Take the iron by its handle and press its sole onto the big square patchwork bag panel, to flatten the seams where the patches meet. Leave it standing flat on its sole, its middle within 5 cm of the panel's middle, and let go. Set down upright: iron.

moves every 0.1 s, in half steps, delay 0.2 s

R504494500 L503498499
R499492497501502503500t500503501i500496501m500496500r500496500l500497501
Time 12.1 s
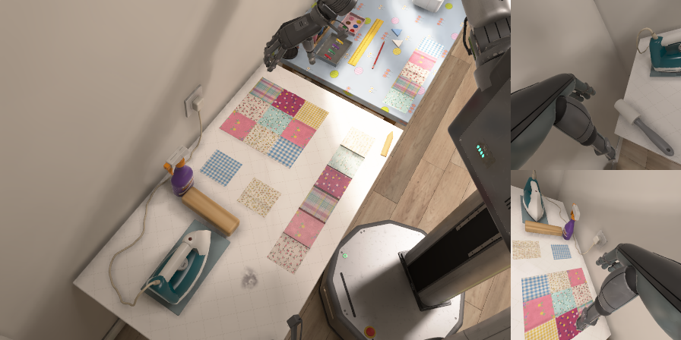C560 R543758493500600500402500478114t518487647i525624648m505625649r485625645l467623622e621650538 L513778272500600500598500521114t518513647i525376648m505376649r485375645l467377622e615761277

R496494488t500507501i500493501m500493500r500493500l500495503
R495498475499502502500t500510501i500490500m500490500r500490500l500493504
R493502467498502499500t500511500i500490500m500489500r500490500l500494503
R488504456498502499500t500510500i500490500m500489500r500489500l501494503
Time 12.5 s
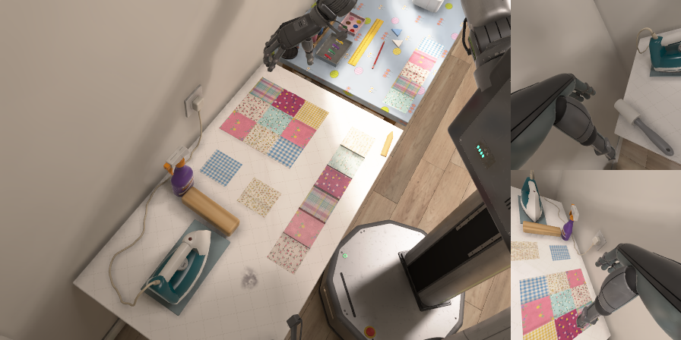C560 R541758492499600500402499479109t518492648i525618650m505619649r485620645l466619624e624654540 L513779272500600500598500521114t518513647i525376648m505376649r485375645l467377622e615762278

R481504445497504501500t500510500i500490500m500489500r500489500l500495502
R475506436498506503500t500511500i500490500m500489500r500489500l500494502
R471506431498508503500t500511500i500490500m500489500r500489500l500492502
R468508424497508505500t500510500i500490500m500489500r500489500l500490501
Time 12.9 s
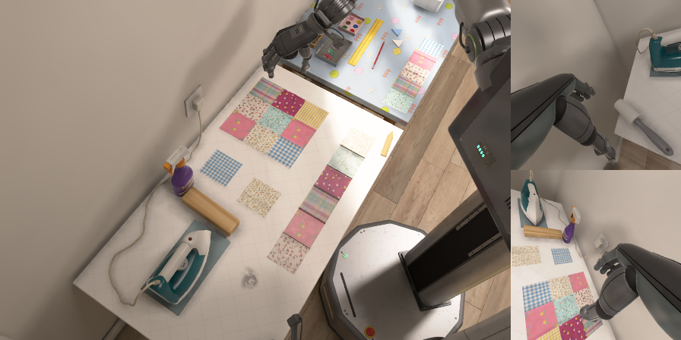C560 R539759486500600499402500481085t518504648i525606649m505607649r485607645l467612628e629680543 L513778272500600500598500521114t518513647i525376648m505376649r485375645l467377622e615761278

R465508418495510504500t500509500i500496500m500495500r500495500l500490500
R461510413495510504500t500502500i500495500m500495500r500495500l500495500
R459508409495512504500t500502500i500496500m500497500l500496500
R457510405497514505500t500499500i500499500m500499500l500497500
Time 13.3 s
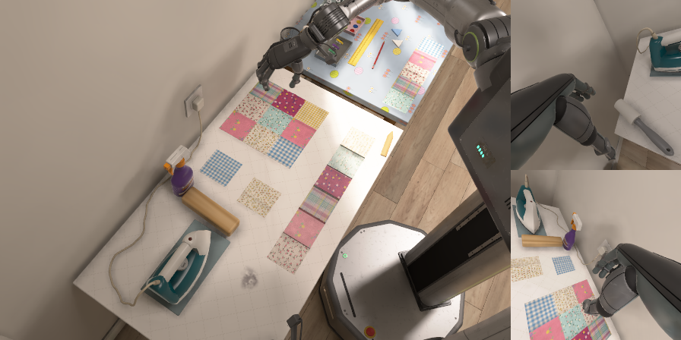C560 R533761472497600497401497487059t518518648i525595649m505594649r485595645l467598630e625711536 L513778272500600500598500522114t518513647i525376648m505376649r485375645l467377622e615761278

R456510402497516505500t500508499i500496499m500498499
R457510401494516506500t500501500i500499500m500499500
R455510400494518506500t500502500i500498500
R455512397494518506500i500501500
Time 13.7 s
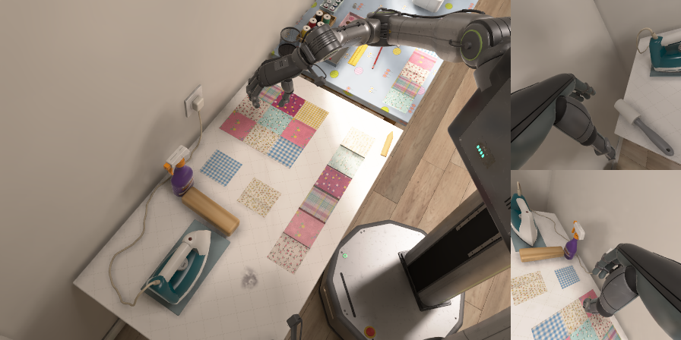C560 R525763455495600494400494495053t518521648i525591649m505591649r485592645l467594630e614741517 L513778272500600500598500522114t518513647i525376648m505376649r485375645l467377622e615762278

R453512393494520506500
R450512389495520508500
R447512387495522508500
R446514384495522508500
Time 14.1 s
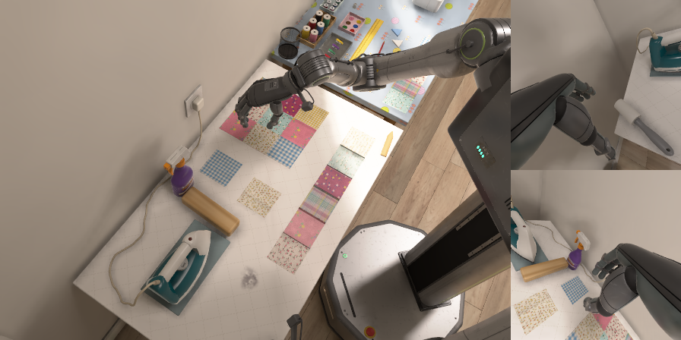C560 R516765438491599490401491507053t518521648i525591649m505591649r485592645l467594630e605761488 L513778272500600500598500522114t518513647i525376648m505376649r485375645l467377622e615762278

R445514386493522507500
R444514385493522507500
R442514386493522510500
R440516387493522510500
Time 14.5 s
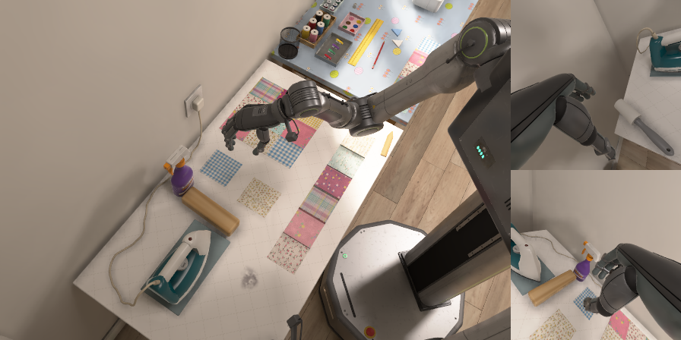C560 R506768418486598488403488520053t518521648i525591649m505591649r485592645l467594630e599772454 L513779272500600500598500522114t518513647i525376648m505376649r485375645l467377622e615762278

R439516389495522508500
R436516389495520508500
R436516389495520508500
R435516391495518508500
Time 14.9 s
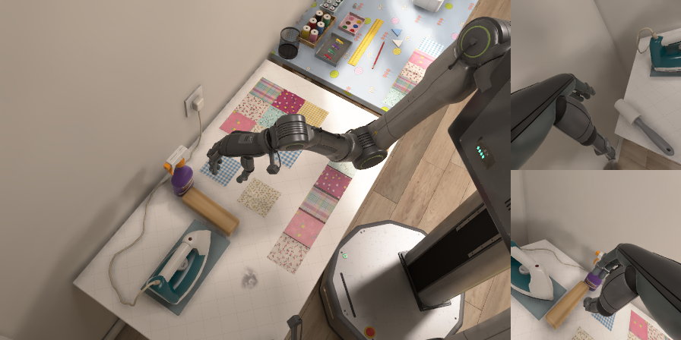C560 R495771398480597486407486533053t518521648i525591649m505591649r485592645l467594630e597772427 L513779272500600500598500522114t518513647i525376648m505376649r485375645l467377622e615762278

R432516392495516508500
R430516395495516508500
R430518395496514507500 L502498501
R431524396496510507500
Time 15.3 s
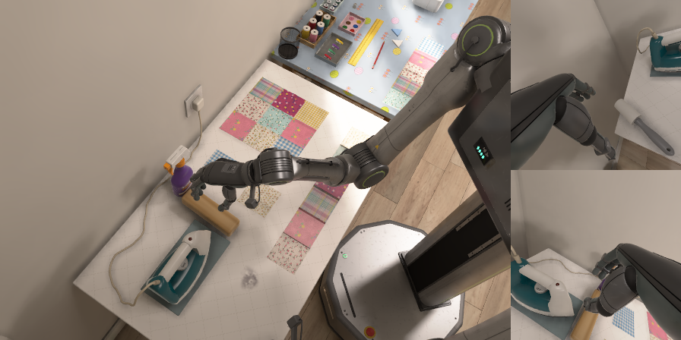C560 R484773378476596485411484543053t518521648i525591649m505591649r485592645l467594630e593766408 L513779272500600500598500522114t518513647i525376648m505376649r485375645l467377622e615762278

R433532402497506505500
R439540410
R448544426
R460544443
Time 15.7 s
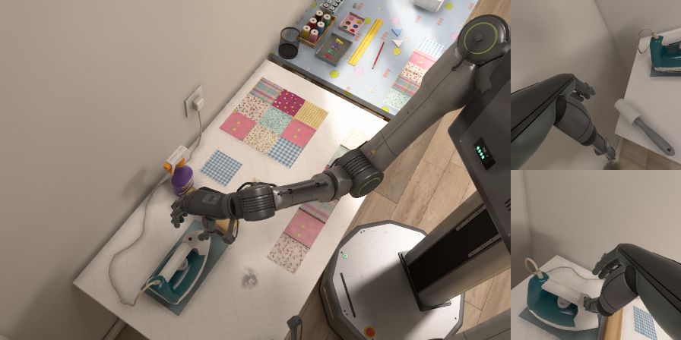C560 R472778360473595485414483548053t518521648i525591649m505591649r485592645l467594630e585756397 L513779272500600500598500522114t518513647i525376648m505376649r485375645l467377622e615762278

R475536465
hold
R496508500
hold
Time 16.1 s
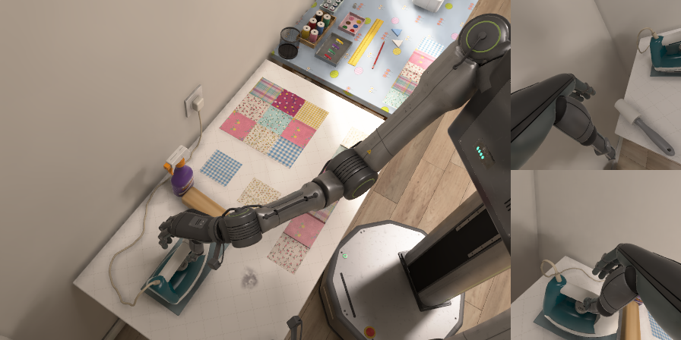C560 R465785349473595485414483548053t518521648i525591649m505591649r485592645l467594630e578748391 L513779272500600500598500521114t518513647i525376648m505376649r485375645l467377622e615762278

hold
hold
hold
hold
R502498504
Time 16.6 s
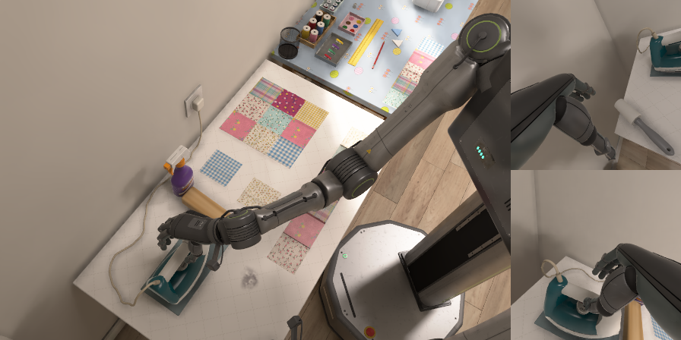C560 R465786349472595484414483548053t518521648i525591649m505591649r485592645l467594630e577747391 L513779272500600500598500521114t518513647i525376648m505376649r485375645l467377622e615762278

R503496507
hold
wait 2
R501520503t500501500i500499500m500499500r500499500l500498500
R501544503t500505500i500496500m500495500r500495500l500494500
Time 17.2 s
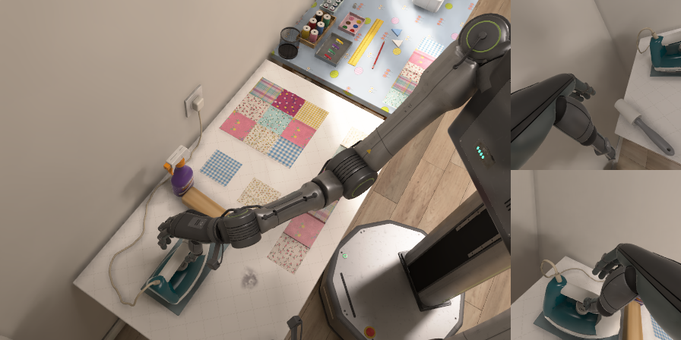C560 R465785350472595484414483548053t518521648i525591649m505591649r485592645l467594630e577748392 L513779272500600500598500521114t518513647i525376648m505376649r485375645l467377622e615762278

R501568503
R501576503t500505500i500496500m500495500r500495500l500494500
R502572501t500504500i500496500m500495500r500495500l500495500
R503560502t500504500i500496500m500495500r500495500l500495500
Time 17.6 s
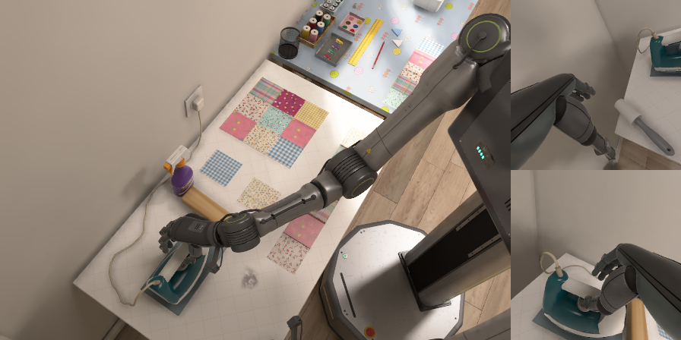C560 R465793350472595484414483548045t518525648i525588649m505586649r485588645l467589630e577748392 L513779272500600500598500521114t518513647i525376648m505376649r485375645l467377622e615762278

R503536502t500504500i500496500m500495500r500495500l500495500
Rt500505500i500496500m500495500r500495500l500495500
Rt500505500i500496500m500495500r500495500l500495500
Rt500505500i500496500m500495500r500495500l501500500
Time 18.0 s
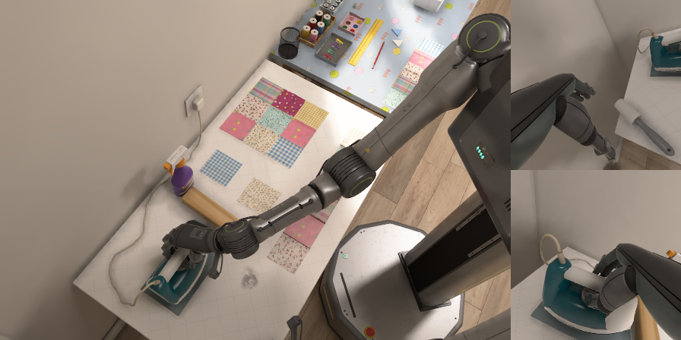C560 R464803349472595484414483548035t518529648i525583649m505580649r485582645l467583630e576747392 L513779272500600500598500521114t518513647i525376648m505376649r485375645l467377622e615762278

Rt500505500i500499500m500495500r500495500l500501500
Rt500505500i500501500m500495500r500495500
Rt500505500m500495500r500495500
R503498502t500505500m500499500r500495500
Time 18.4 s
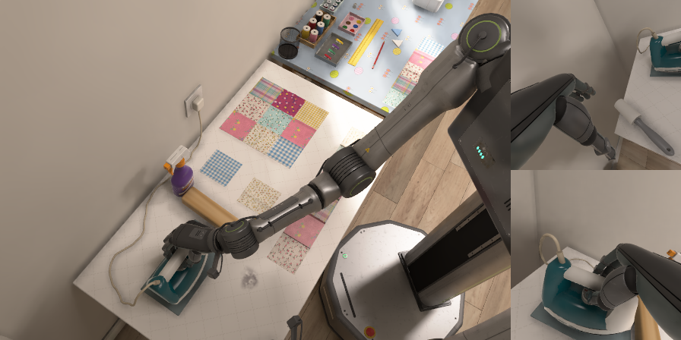C560 R464803350472595484414483548024t518535648i525581649m505574649r485575645l467582630e576747392 L513779272500600500598500521114t518513647i525376648m505376649r485375645l467377622e615762278

Rt500505500r500495500
Rt500506498i500497499m500497498r500499500l500499500
Rt501517494i500490498m500493497l500498500
Rt503528488i500484496m500490496
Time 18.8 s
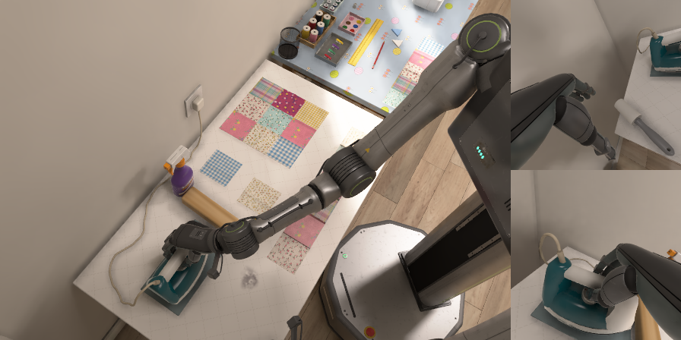C560 R464804350472595484414483548020t518539649i525582649m505573650r485570645l467583630e576747392 L513779272500600500598500521114t518513647i525376648m505376649r485375645l467377622e615762278

Rt503530487i499484495m500490496l501497500
Ri499484495r500497499l501496500
Rt503526489m501494498
R503484502
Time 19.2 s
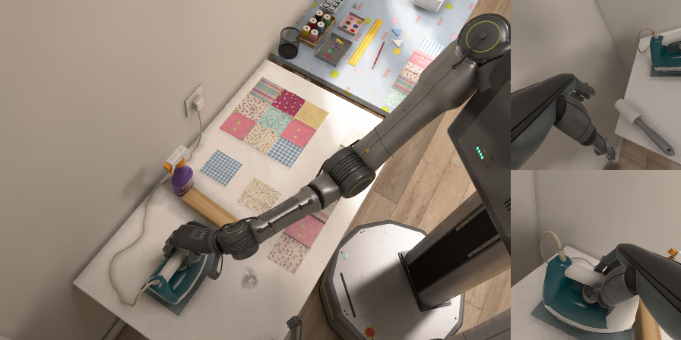C560 R465805349472595484414483548011t519545646i525578648m504568648r485570645l467583630e576747392 L513779272500600500598500522114t518513647i525376648m505376649r485375645l467377622e615762278

R503472502l500496499
R503456502r500501500l500496499
R504432505
R506416509
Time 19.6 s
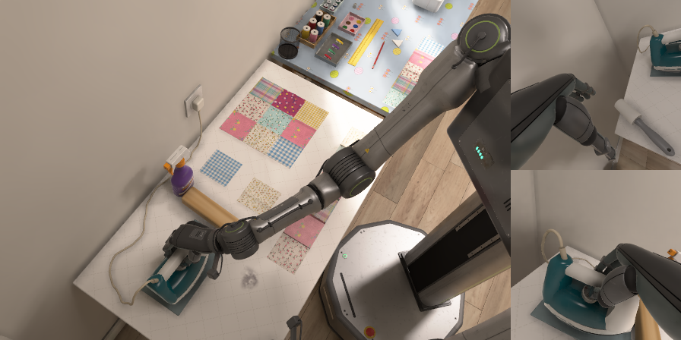C560 R464804350472595484414483548010t519545646i524578648m505567648r485568644l467581630e576747392 L513779272500600500598500521114t518513647i525376648m505376649r485375645l467377622e615762278

R510404514t501525489i500484495r500499500l500497500
R514410519
R512436515
R508466510
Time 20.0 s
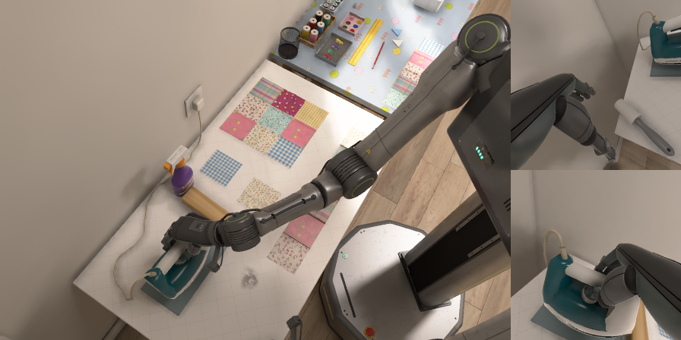C560 R465791351472595484414483548009t519546646i524578648m505566648r485568644l467581630e578749392 L513779272500600500598500521114t518513647i525376648m505376649r485375645l467377622e615762278

R504484505t501524490r500501500l501496500
hold
hold
hold
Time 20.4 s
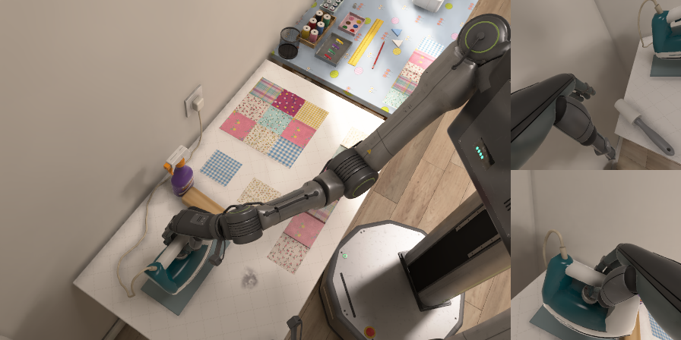C560 R466786352472595484414483548009t519546646i524578648m505566648r485568644l467580630e579750393 L513779272500600500598500521114t518513647i525376648m505376649r485375645l467377622e615762278

Rm500497498r500499500l501495499
hold
R506490502
hold
Rm500497499r500501500
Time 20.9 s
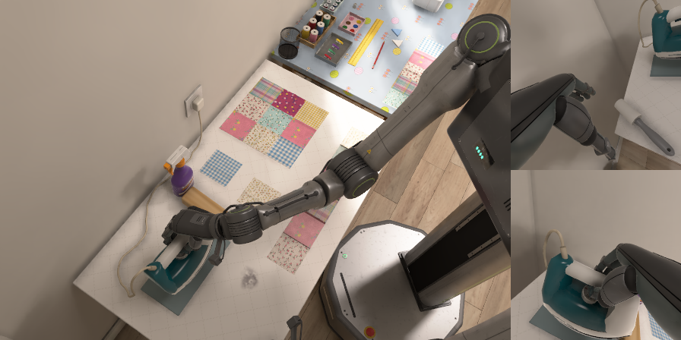C560 R466786352472595484414483548009t519546646i524578648m505566648r485568644l467579630e579750393 L513779272500600500598500521114t518513647i525376648m505376649r485375645l467377622e615762278

hold
hold
R516490527
R531490556t500523490m500498499r500499500
R548494588
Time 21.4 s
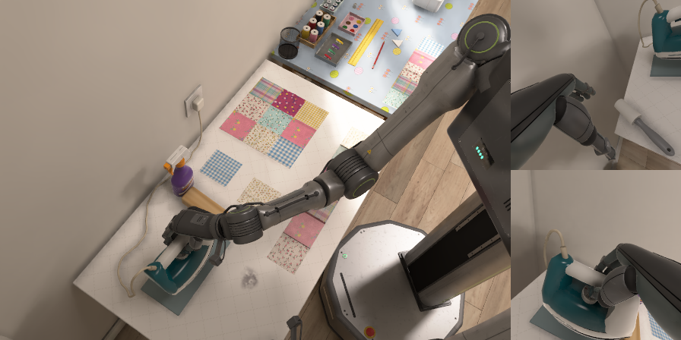C560 R466786352472595484414483548008t519546646i524578648m505566648r485568644l467579630e579750393 L513779272500600500598500521114t518513647i525376648m505376649r485375645l467377622e615762278

R556494608
R561496618
R564496622i500484495r500501500
R565496623
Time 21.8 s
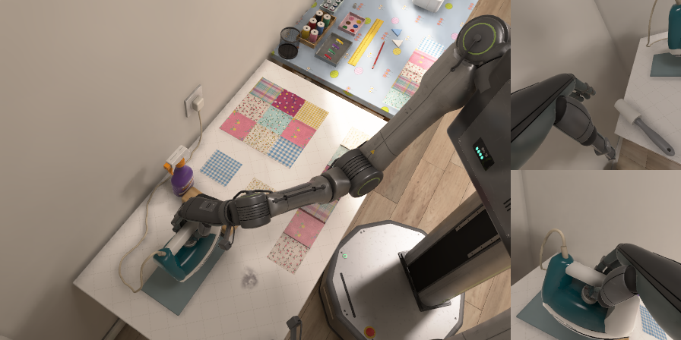C560 R472786364472595484414483548008t519546646i524578648m505566648r485567644l467579630e587759399 L513779272500600500598500521114t518513647i525376648m505376649r485375645l467377622e615762278

R565496623
R564496625
R564496625t500523491r500499500
R566498626
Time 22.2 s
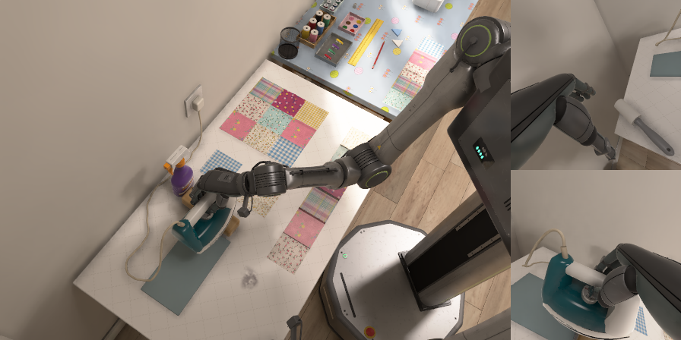C560 R483787385472595484414482548008t519546646i524578648m505566648r485568644l467579630e598769411 L513779272500600500598500521114t518513647i525376648m505376649r485375645l467377622e615762278

R567496624
R567498624
R565496623r500501500
R565496623
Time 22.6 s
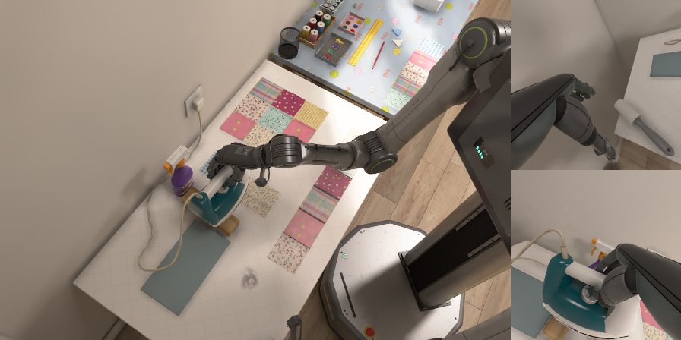C560 R493788406472595484414482548008t518546646i524578648m505566648r485567644l467579630e607776428 L513779272500600500598500521114t518513647i525376648m505376649r485375645l467377622e615762278

R565496623
R565496623
R565496623r500499500
R564496622
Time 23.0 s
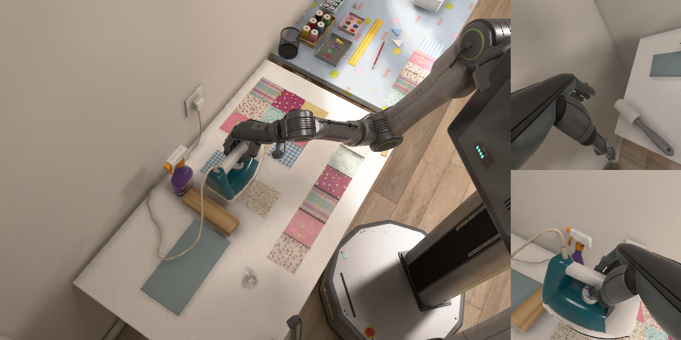C560 R504788427472595484414482548008t518546646i524578648m505566648r485568644l467579630e617779449 L513779272500600500598500521114t518513647i525376648m505376649r485375645l467377622e615762278

R564496622
R565496621
R567496622t501522491m500499500r500501500
R567496622
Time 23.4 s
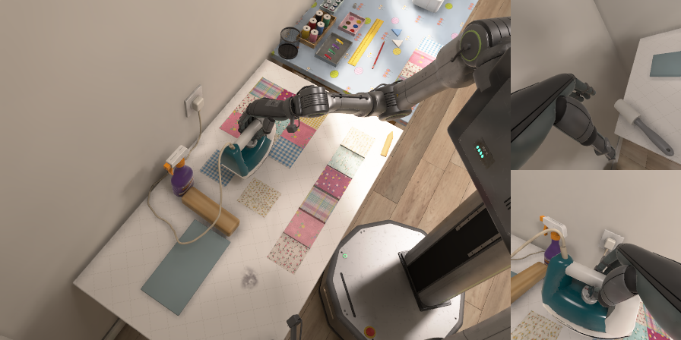C560 R514789448472595484414483548008t518546646i524578648m505566648r485567644l467579630e627774476 L513779272500600500598500521114t518513647i525376648m505376649r485375645l467377622e615762278

R568498620
R564508618t501524490i500483495m500497499r500497499l500496499
R563522612
R552540596
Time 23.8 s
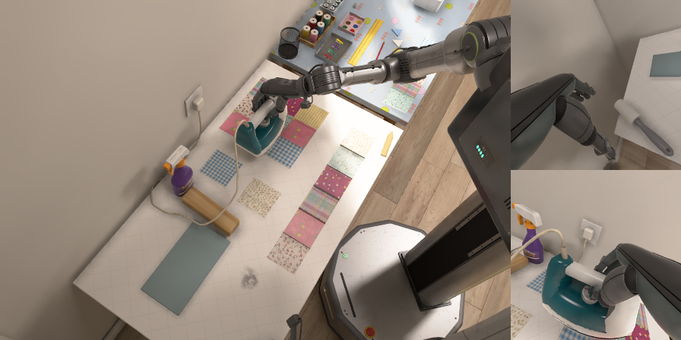C560 R525790469472595484414483548008t518546646i524578648m505566648r485568644l467579630e640761502 L513779272500600500598500521114t518513647i525376648m505376649r485375645l467377622e615762278

R543554573
R527556543
R516548520
R507534504
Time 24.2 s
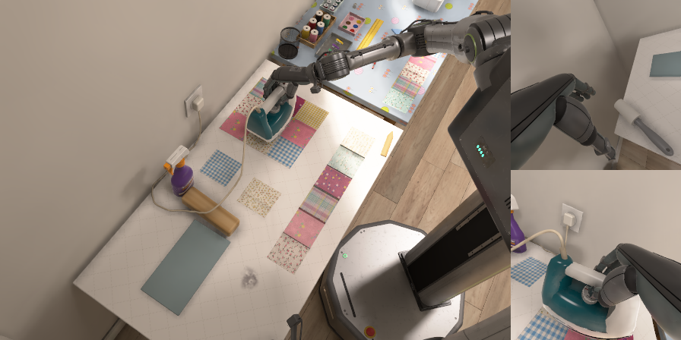C560 R534797487472595484414483548008t518546646i525577649m504565648r485565643l467580630e652748516 L513778272500600500598500521114t518513647i525376648m505376649r485375645l467377622e615761277

R506522499
R506508499
hold
R503492499t502517493i500488496m501495497r500499500l501494499
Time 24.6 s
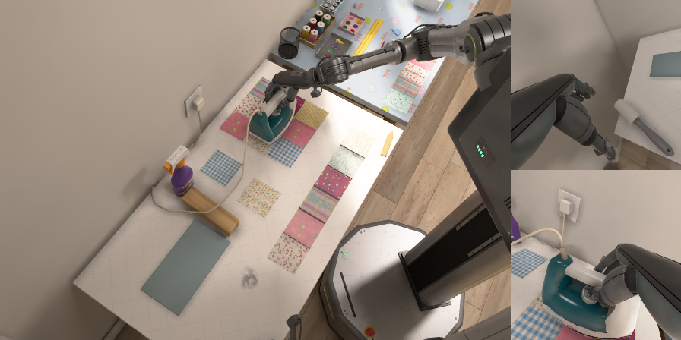C560 R535806489472595484414483548008t518546646i525577648m504565648r485565643l467579630e655751513 L513779272500600500598500521114t518513647i525376648m505376649r485375645l467377622e615761277

Rt502514495m501495498r501497499
Rt502513495i500492497r500499500l501494499
Rr500499500
Rt501515494l501495499
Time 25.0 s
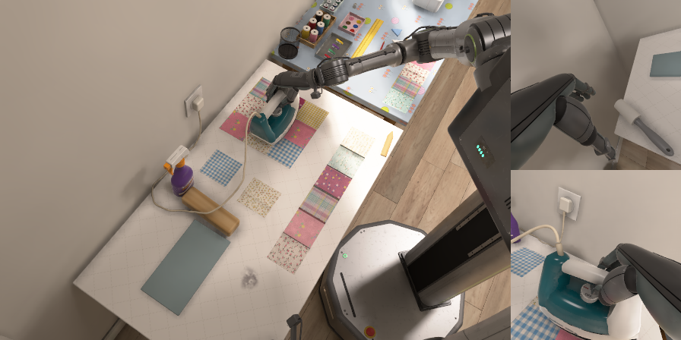C560 R535807489472595484414483548000t518553644i525569646m505562646r485565643l467578629e656752512 L513779272500600500598500521114t518513647i525376648m505376649r485375645l467377622e615761278

Rl501495499
R503492495i499493498r500499500
hold
Rr500498499
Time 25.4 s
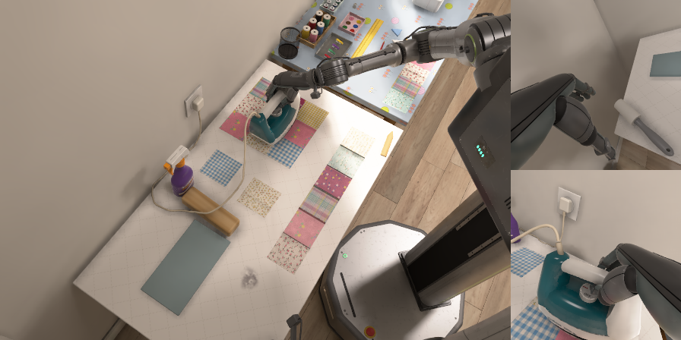C560 R535807489472595484414482548000t518553644i525568646m505561647r485564643l467576629e655752512 L513779272500600500598500521114t518513647i525376648m505376649r485375645l467377622e615761278

Ri500492498r500499500
hold
Rm500497498l501495499
Rr500501500
R503492499502500501500
R503492499502500504500t501515495
R503494502502500508500m500497499r500499500
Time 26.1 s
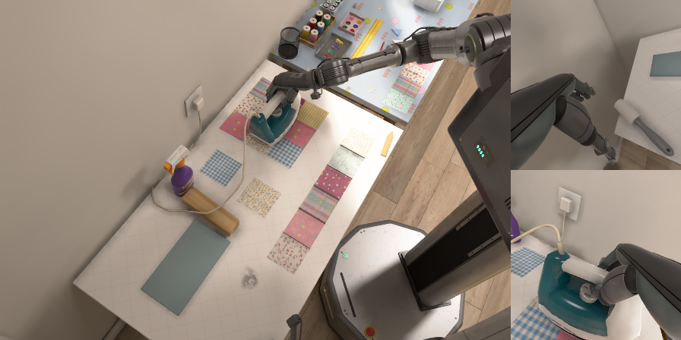C560 R535807489472595484414482548000t518553644i525569647m505561646r485563643l467576629e655752512 L513779272500600500598500521114t518513647i525376648m505376649r485375645l467377622e615761278

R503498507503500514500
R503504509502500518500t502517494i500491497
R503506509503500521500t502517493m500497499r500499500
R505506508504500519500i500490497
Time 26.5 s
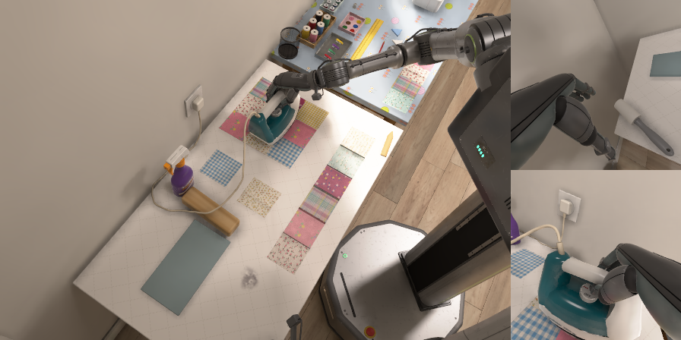C560 R535807490468593485415478548000t518552645i525569647m505560646r485563643l467575629e657753511 L513779272500600500598500521114t518513647i525376648m505376649r485375645l467377622e615761277

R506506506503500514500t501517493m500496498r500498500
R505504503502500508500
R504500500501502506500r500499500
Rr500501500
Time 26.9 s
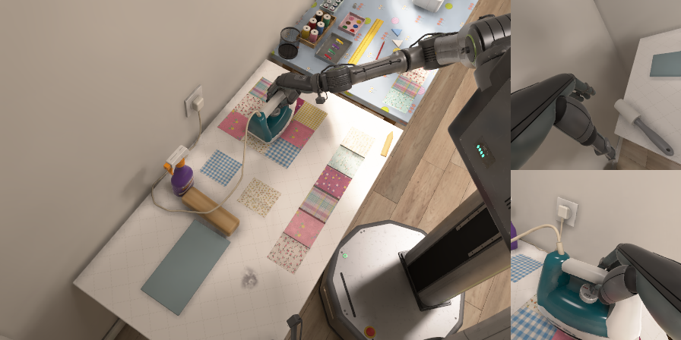C560 R535809491458590486418468547000t518552645i525568647m505560646r485562643l467575629e662755508 L513779272500600500598500521114t518513647i525376648m505376649r485375645l467377622e615761277

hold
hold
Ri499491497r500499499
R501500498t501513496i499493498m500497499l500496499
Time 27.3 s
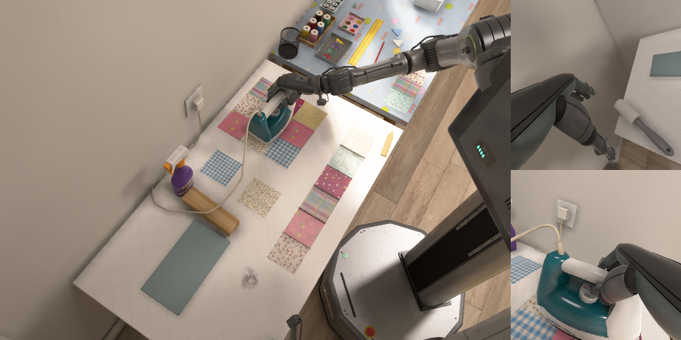C560 R535810491455588487419465547000t518552645i525568647m505559646r485563644l467575629e663756507 L513779272500600500598500521114t518513647i525376648m505376649r485375645l467377622e615761278

R504498498t500504499i500498500m500499500r500499500l500499500
R504494498t500499500i501500500m500501500r500501501l500501500
R507490497499500497500i501500500r500502501
R505486496t500500499i500500499m500502500r500502500l500501500
R503482495499502494500i500501499m500502500r500502500l500501500
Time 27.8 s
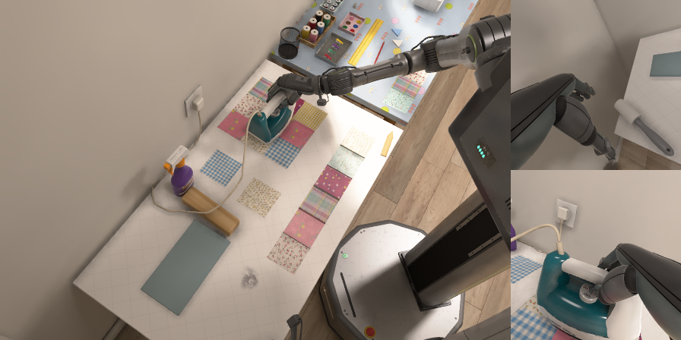C560 R535810491455588487419466547000t518550646i525570648m505560646r485562644l467576629e663756507 L513779272500600500598500521114t518513647i525376648m505376649r485375645l467377622e615761278

R503478492498506492500t500500499i500503500m500504500r500503500l500503500
R501478491496506488500t500492500i500509501m500510501r500509500l500506500
R499480490497508486500t500485501i500515502m500514502r500515500l499511500
R498478492498508484500t501483501i500516501m500515502r500514501l500509500
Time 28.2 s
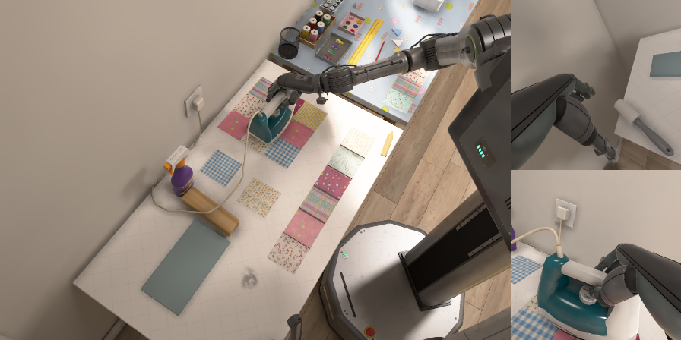C560 R535808491458590487419469549005t518546646i525573647m505563646r485566644l467579629e662755508 L513778272500600500598500521114t518513647i525376648m505376649r485375645l467377622e615761278

R500476493498508484500i500508501m500510502l500504501
R499460494497506486500t500496501i500500501l501499501
R499446494496506488500t500501501i500496500l501497500
R499436494497504491500i500495500l500497500
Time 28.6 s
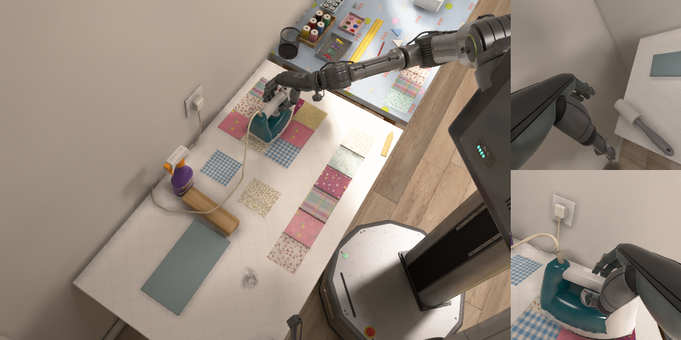C560 R535804489465593487419477553038t518529647i525589649m505579649r485581645l467588630e658754510 L513779272500600500598500521114t518513647i525376648m505376649r485375645l467377622e615761278

R500438496498502492500l500497500
R501456498i500497500
R501476498501500498500i500497500
hold
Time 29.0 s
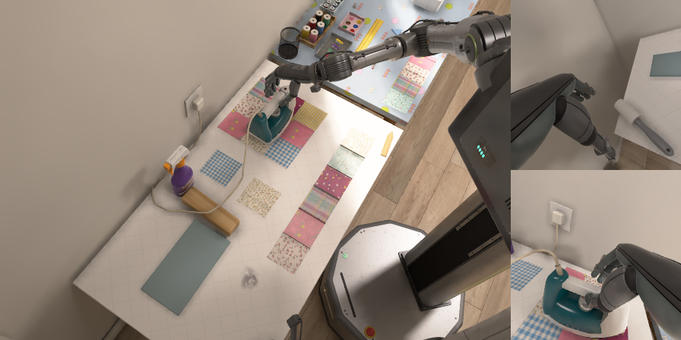C560 R535795489470594487419482556034t518530648i525583649m505580649r485581645l467584630e653748516 L513779272500600500598500521114t518513647i525376648m505376649r485375645l467377622e615761278

hold
hold
R503500499t500504500i500496500m500497500r500496500l500497500
R503502499t500506500i500495500m500495500r500495500l500495500
R504504498i500495500m500495500r500495500l500495500
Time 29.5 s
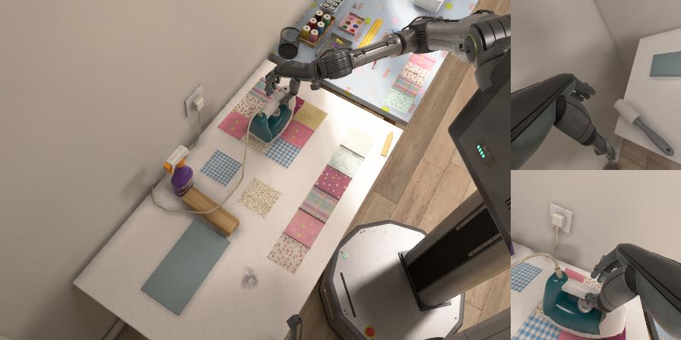C560 R535793489471595487419482555032t518530648i525581649m505580649r485581645l467584630e651747518 L513779272500600500598500521114t518513647i525376648m505376649r485375645l467377622e615761278

R504506498t499505500i500494500m500495500r500495500l500495500
R503506499t499505500i500495500m500495500r500495500l500495500
R503508499t500505500i500494500m500495500r500495500l500495500
R501510498t500505500i500494500m500495500r500495500l500495500
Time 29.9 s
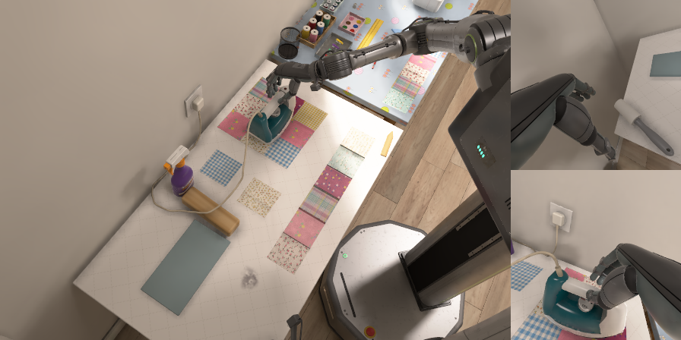C560 R535794489471595487419482556019t518537648i525574649m505574649r485574645l467577630e652747517 L513779272500600500598500521114t518513647i525376648m505376649r485375645l467377622e615761278

R501514498t500505500i500494500m500495500r500495500l500495500
R501516498t500505500i500494500m500498500r500495500l500495500
R503522499t500501499i500494499m500499499r500499500l500495500
R503526499t500508497i500497498m500496498r500498499l500494500
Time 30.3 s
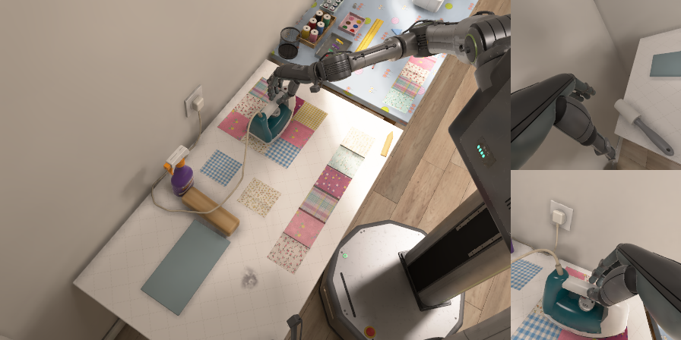C560 R535796489470595487419482555010t518541649i525567650m505570650r485569645l467571630e652749516 L513778272500600500598500521114t518513647i525376648m505376649r485375645l467377622e615761278

R502526501t500510497i500498499r500497499
R503526502r500497499l500499499
Rl500498499
hold
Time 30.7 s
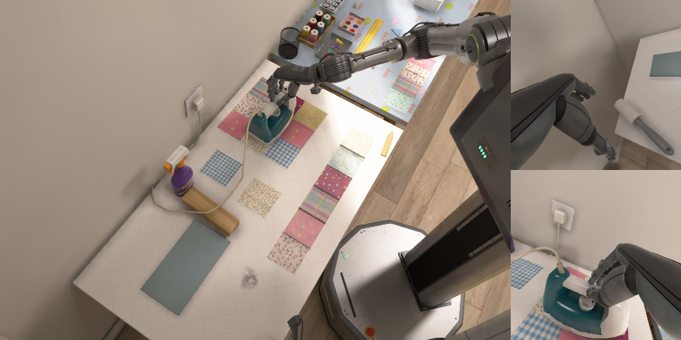C560 R535797488470595487418481554009t519541648i525564649m504572650r485570645l467567631e652750515 L513778272500600500598500521114t518513647i525376648m505376649r485375645l467377622e615761278

hold
R502498504t500505499i500499499m500497499r500499500l500499500
R502468504t499500500i500500499m500499500r500499500l500500499
R502428504t500499500i500501500m500501500r500501500l500501500
R503392499t500498500i500502501l500502500
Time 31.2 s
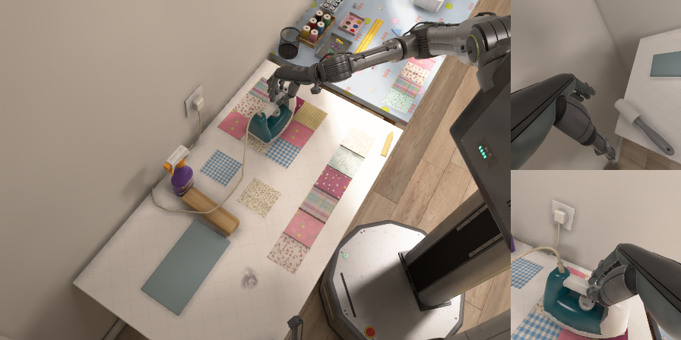C560 R535796488471595487418482555008t520542648i525563649m504572650r485570645l467566630e652750515 L513779272500600500598500522114t518513647i525376648m505376649r485375645l467377622e615761278

R506376499t500496500i500508501m500504500r500504500l500508500
R505382496t499494499i500511500m500506499r500506500l499511500
R502402497t499491500i500513500m500508499r500509500l499512500
R501424498t499490500i500512500m500510500r500510500l500511500
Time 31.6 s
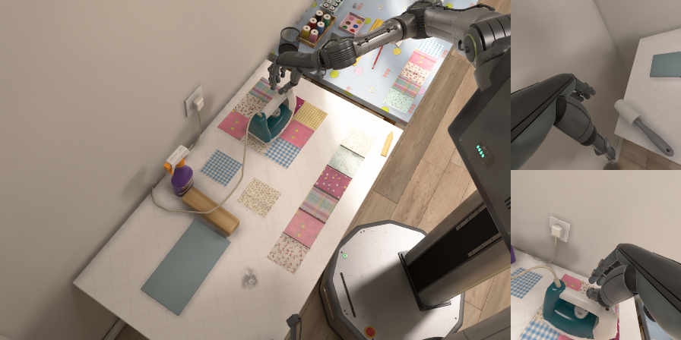C560 R535780489470595487419482556014t519539648i525568649m504574650r485572645l468571630e648738525 L513778272500600500598500521114t518513647i525376648m505376649r485375645l467377622e615761278

R501452498t499489500i500511500m500511500r501511499l500511500
Rt500489500i500511500m500511500r501511499l500512500
Rt500490500i500510500m500509500r500509500l500510500
Rt500494500m500505500
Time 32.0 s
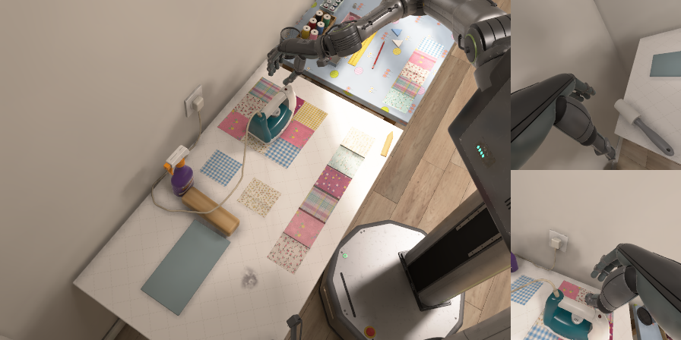C560 R535768489470595487419482556040t518528648i525584649m504586649r485585645l467587630e641722534 L513779272500600500598500521114t518513647i525376648m505376649r485375645l467377622e615761278

Rm501501500
Rr500501500
Rm500499500
hold
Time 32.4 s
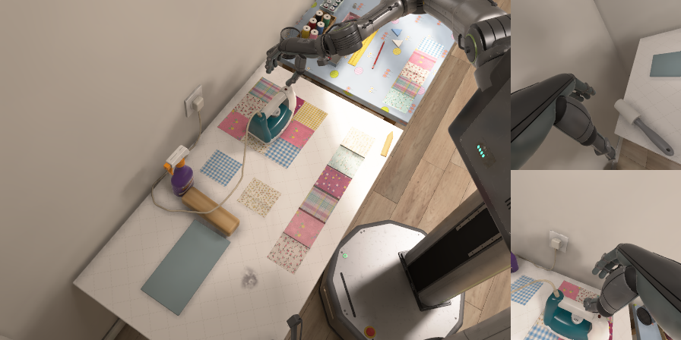C560 R535767489471595487419482555055t518520648i525592649m505593649r485592645l467594630e641721535 L513778272500600500598500521114t518513647i525376648m505376649r485375645l467377622e615761278

hold
hold
hold
hold
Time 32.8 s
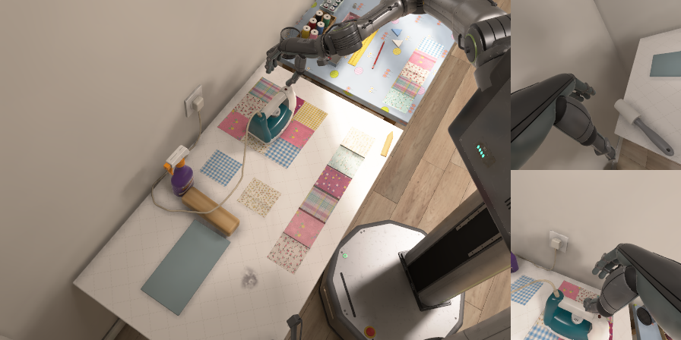C560 R535768489471595487419482555055t518520648i525592649m504592649r485592645l467594630e641721535 L513778272500600500598500521114t518513647i525376648m505376649r485375645l467377622e615761278

hold
hold
hold
hold
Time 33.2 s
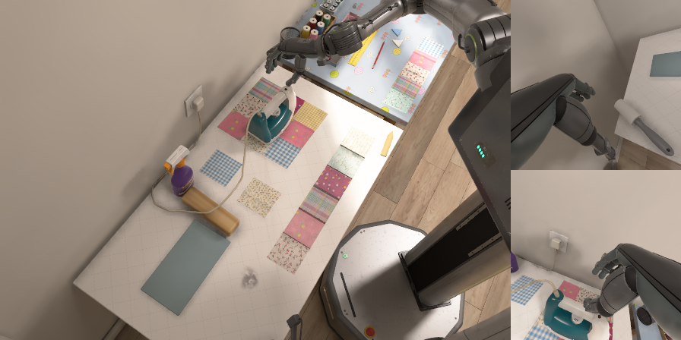C560 R535768489471595487419482555055t518520648i525592649m504592649r485592645l467594630e641721535 L513778272500600500598500521114t518513647i525376648m505376649r485375645l467377622e615761278

done
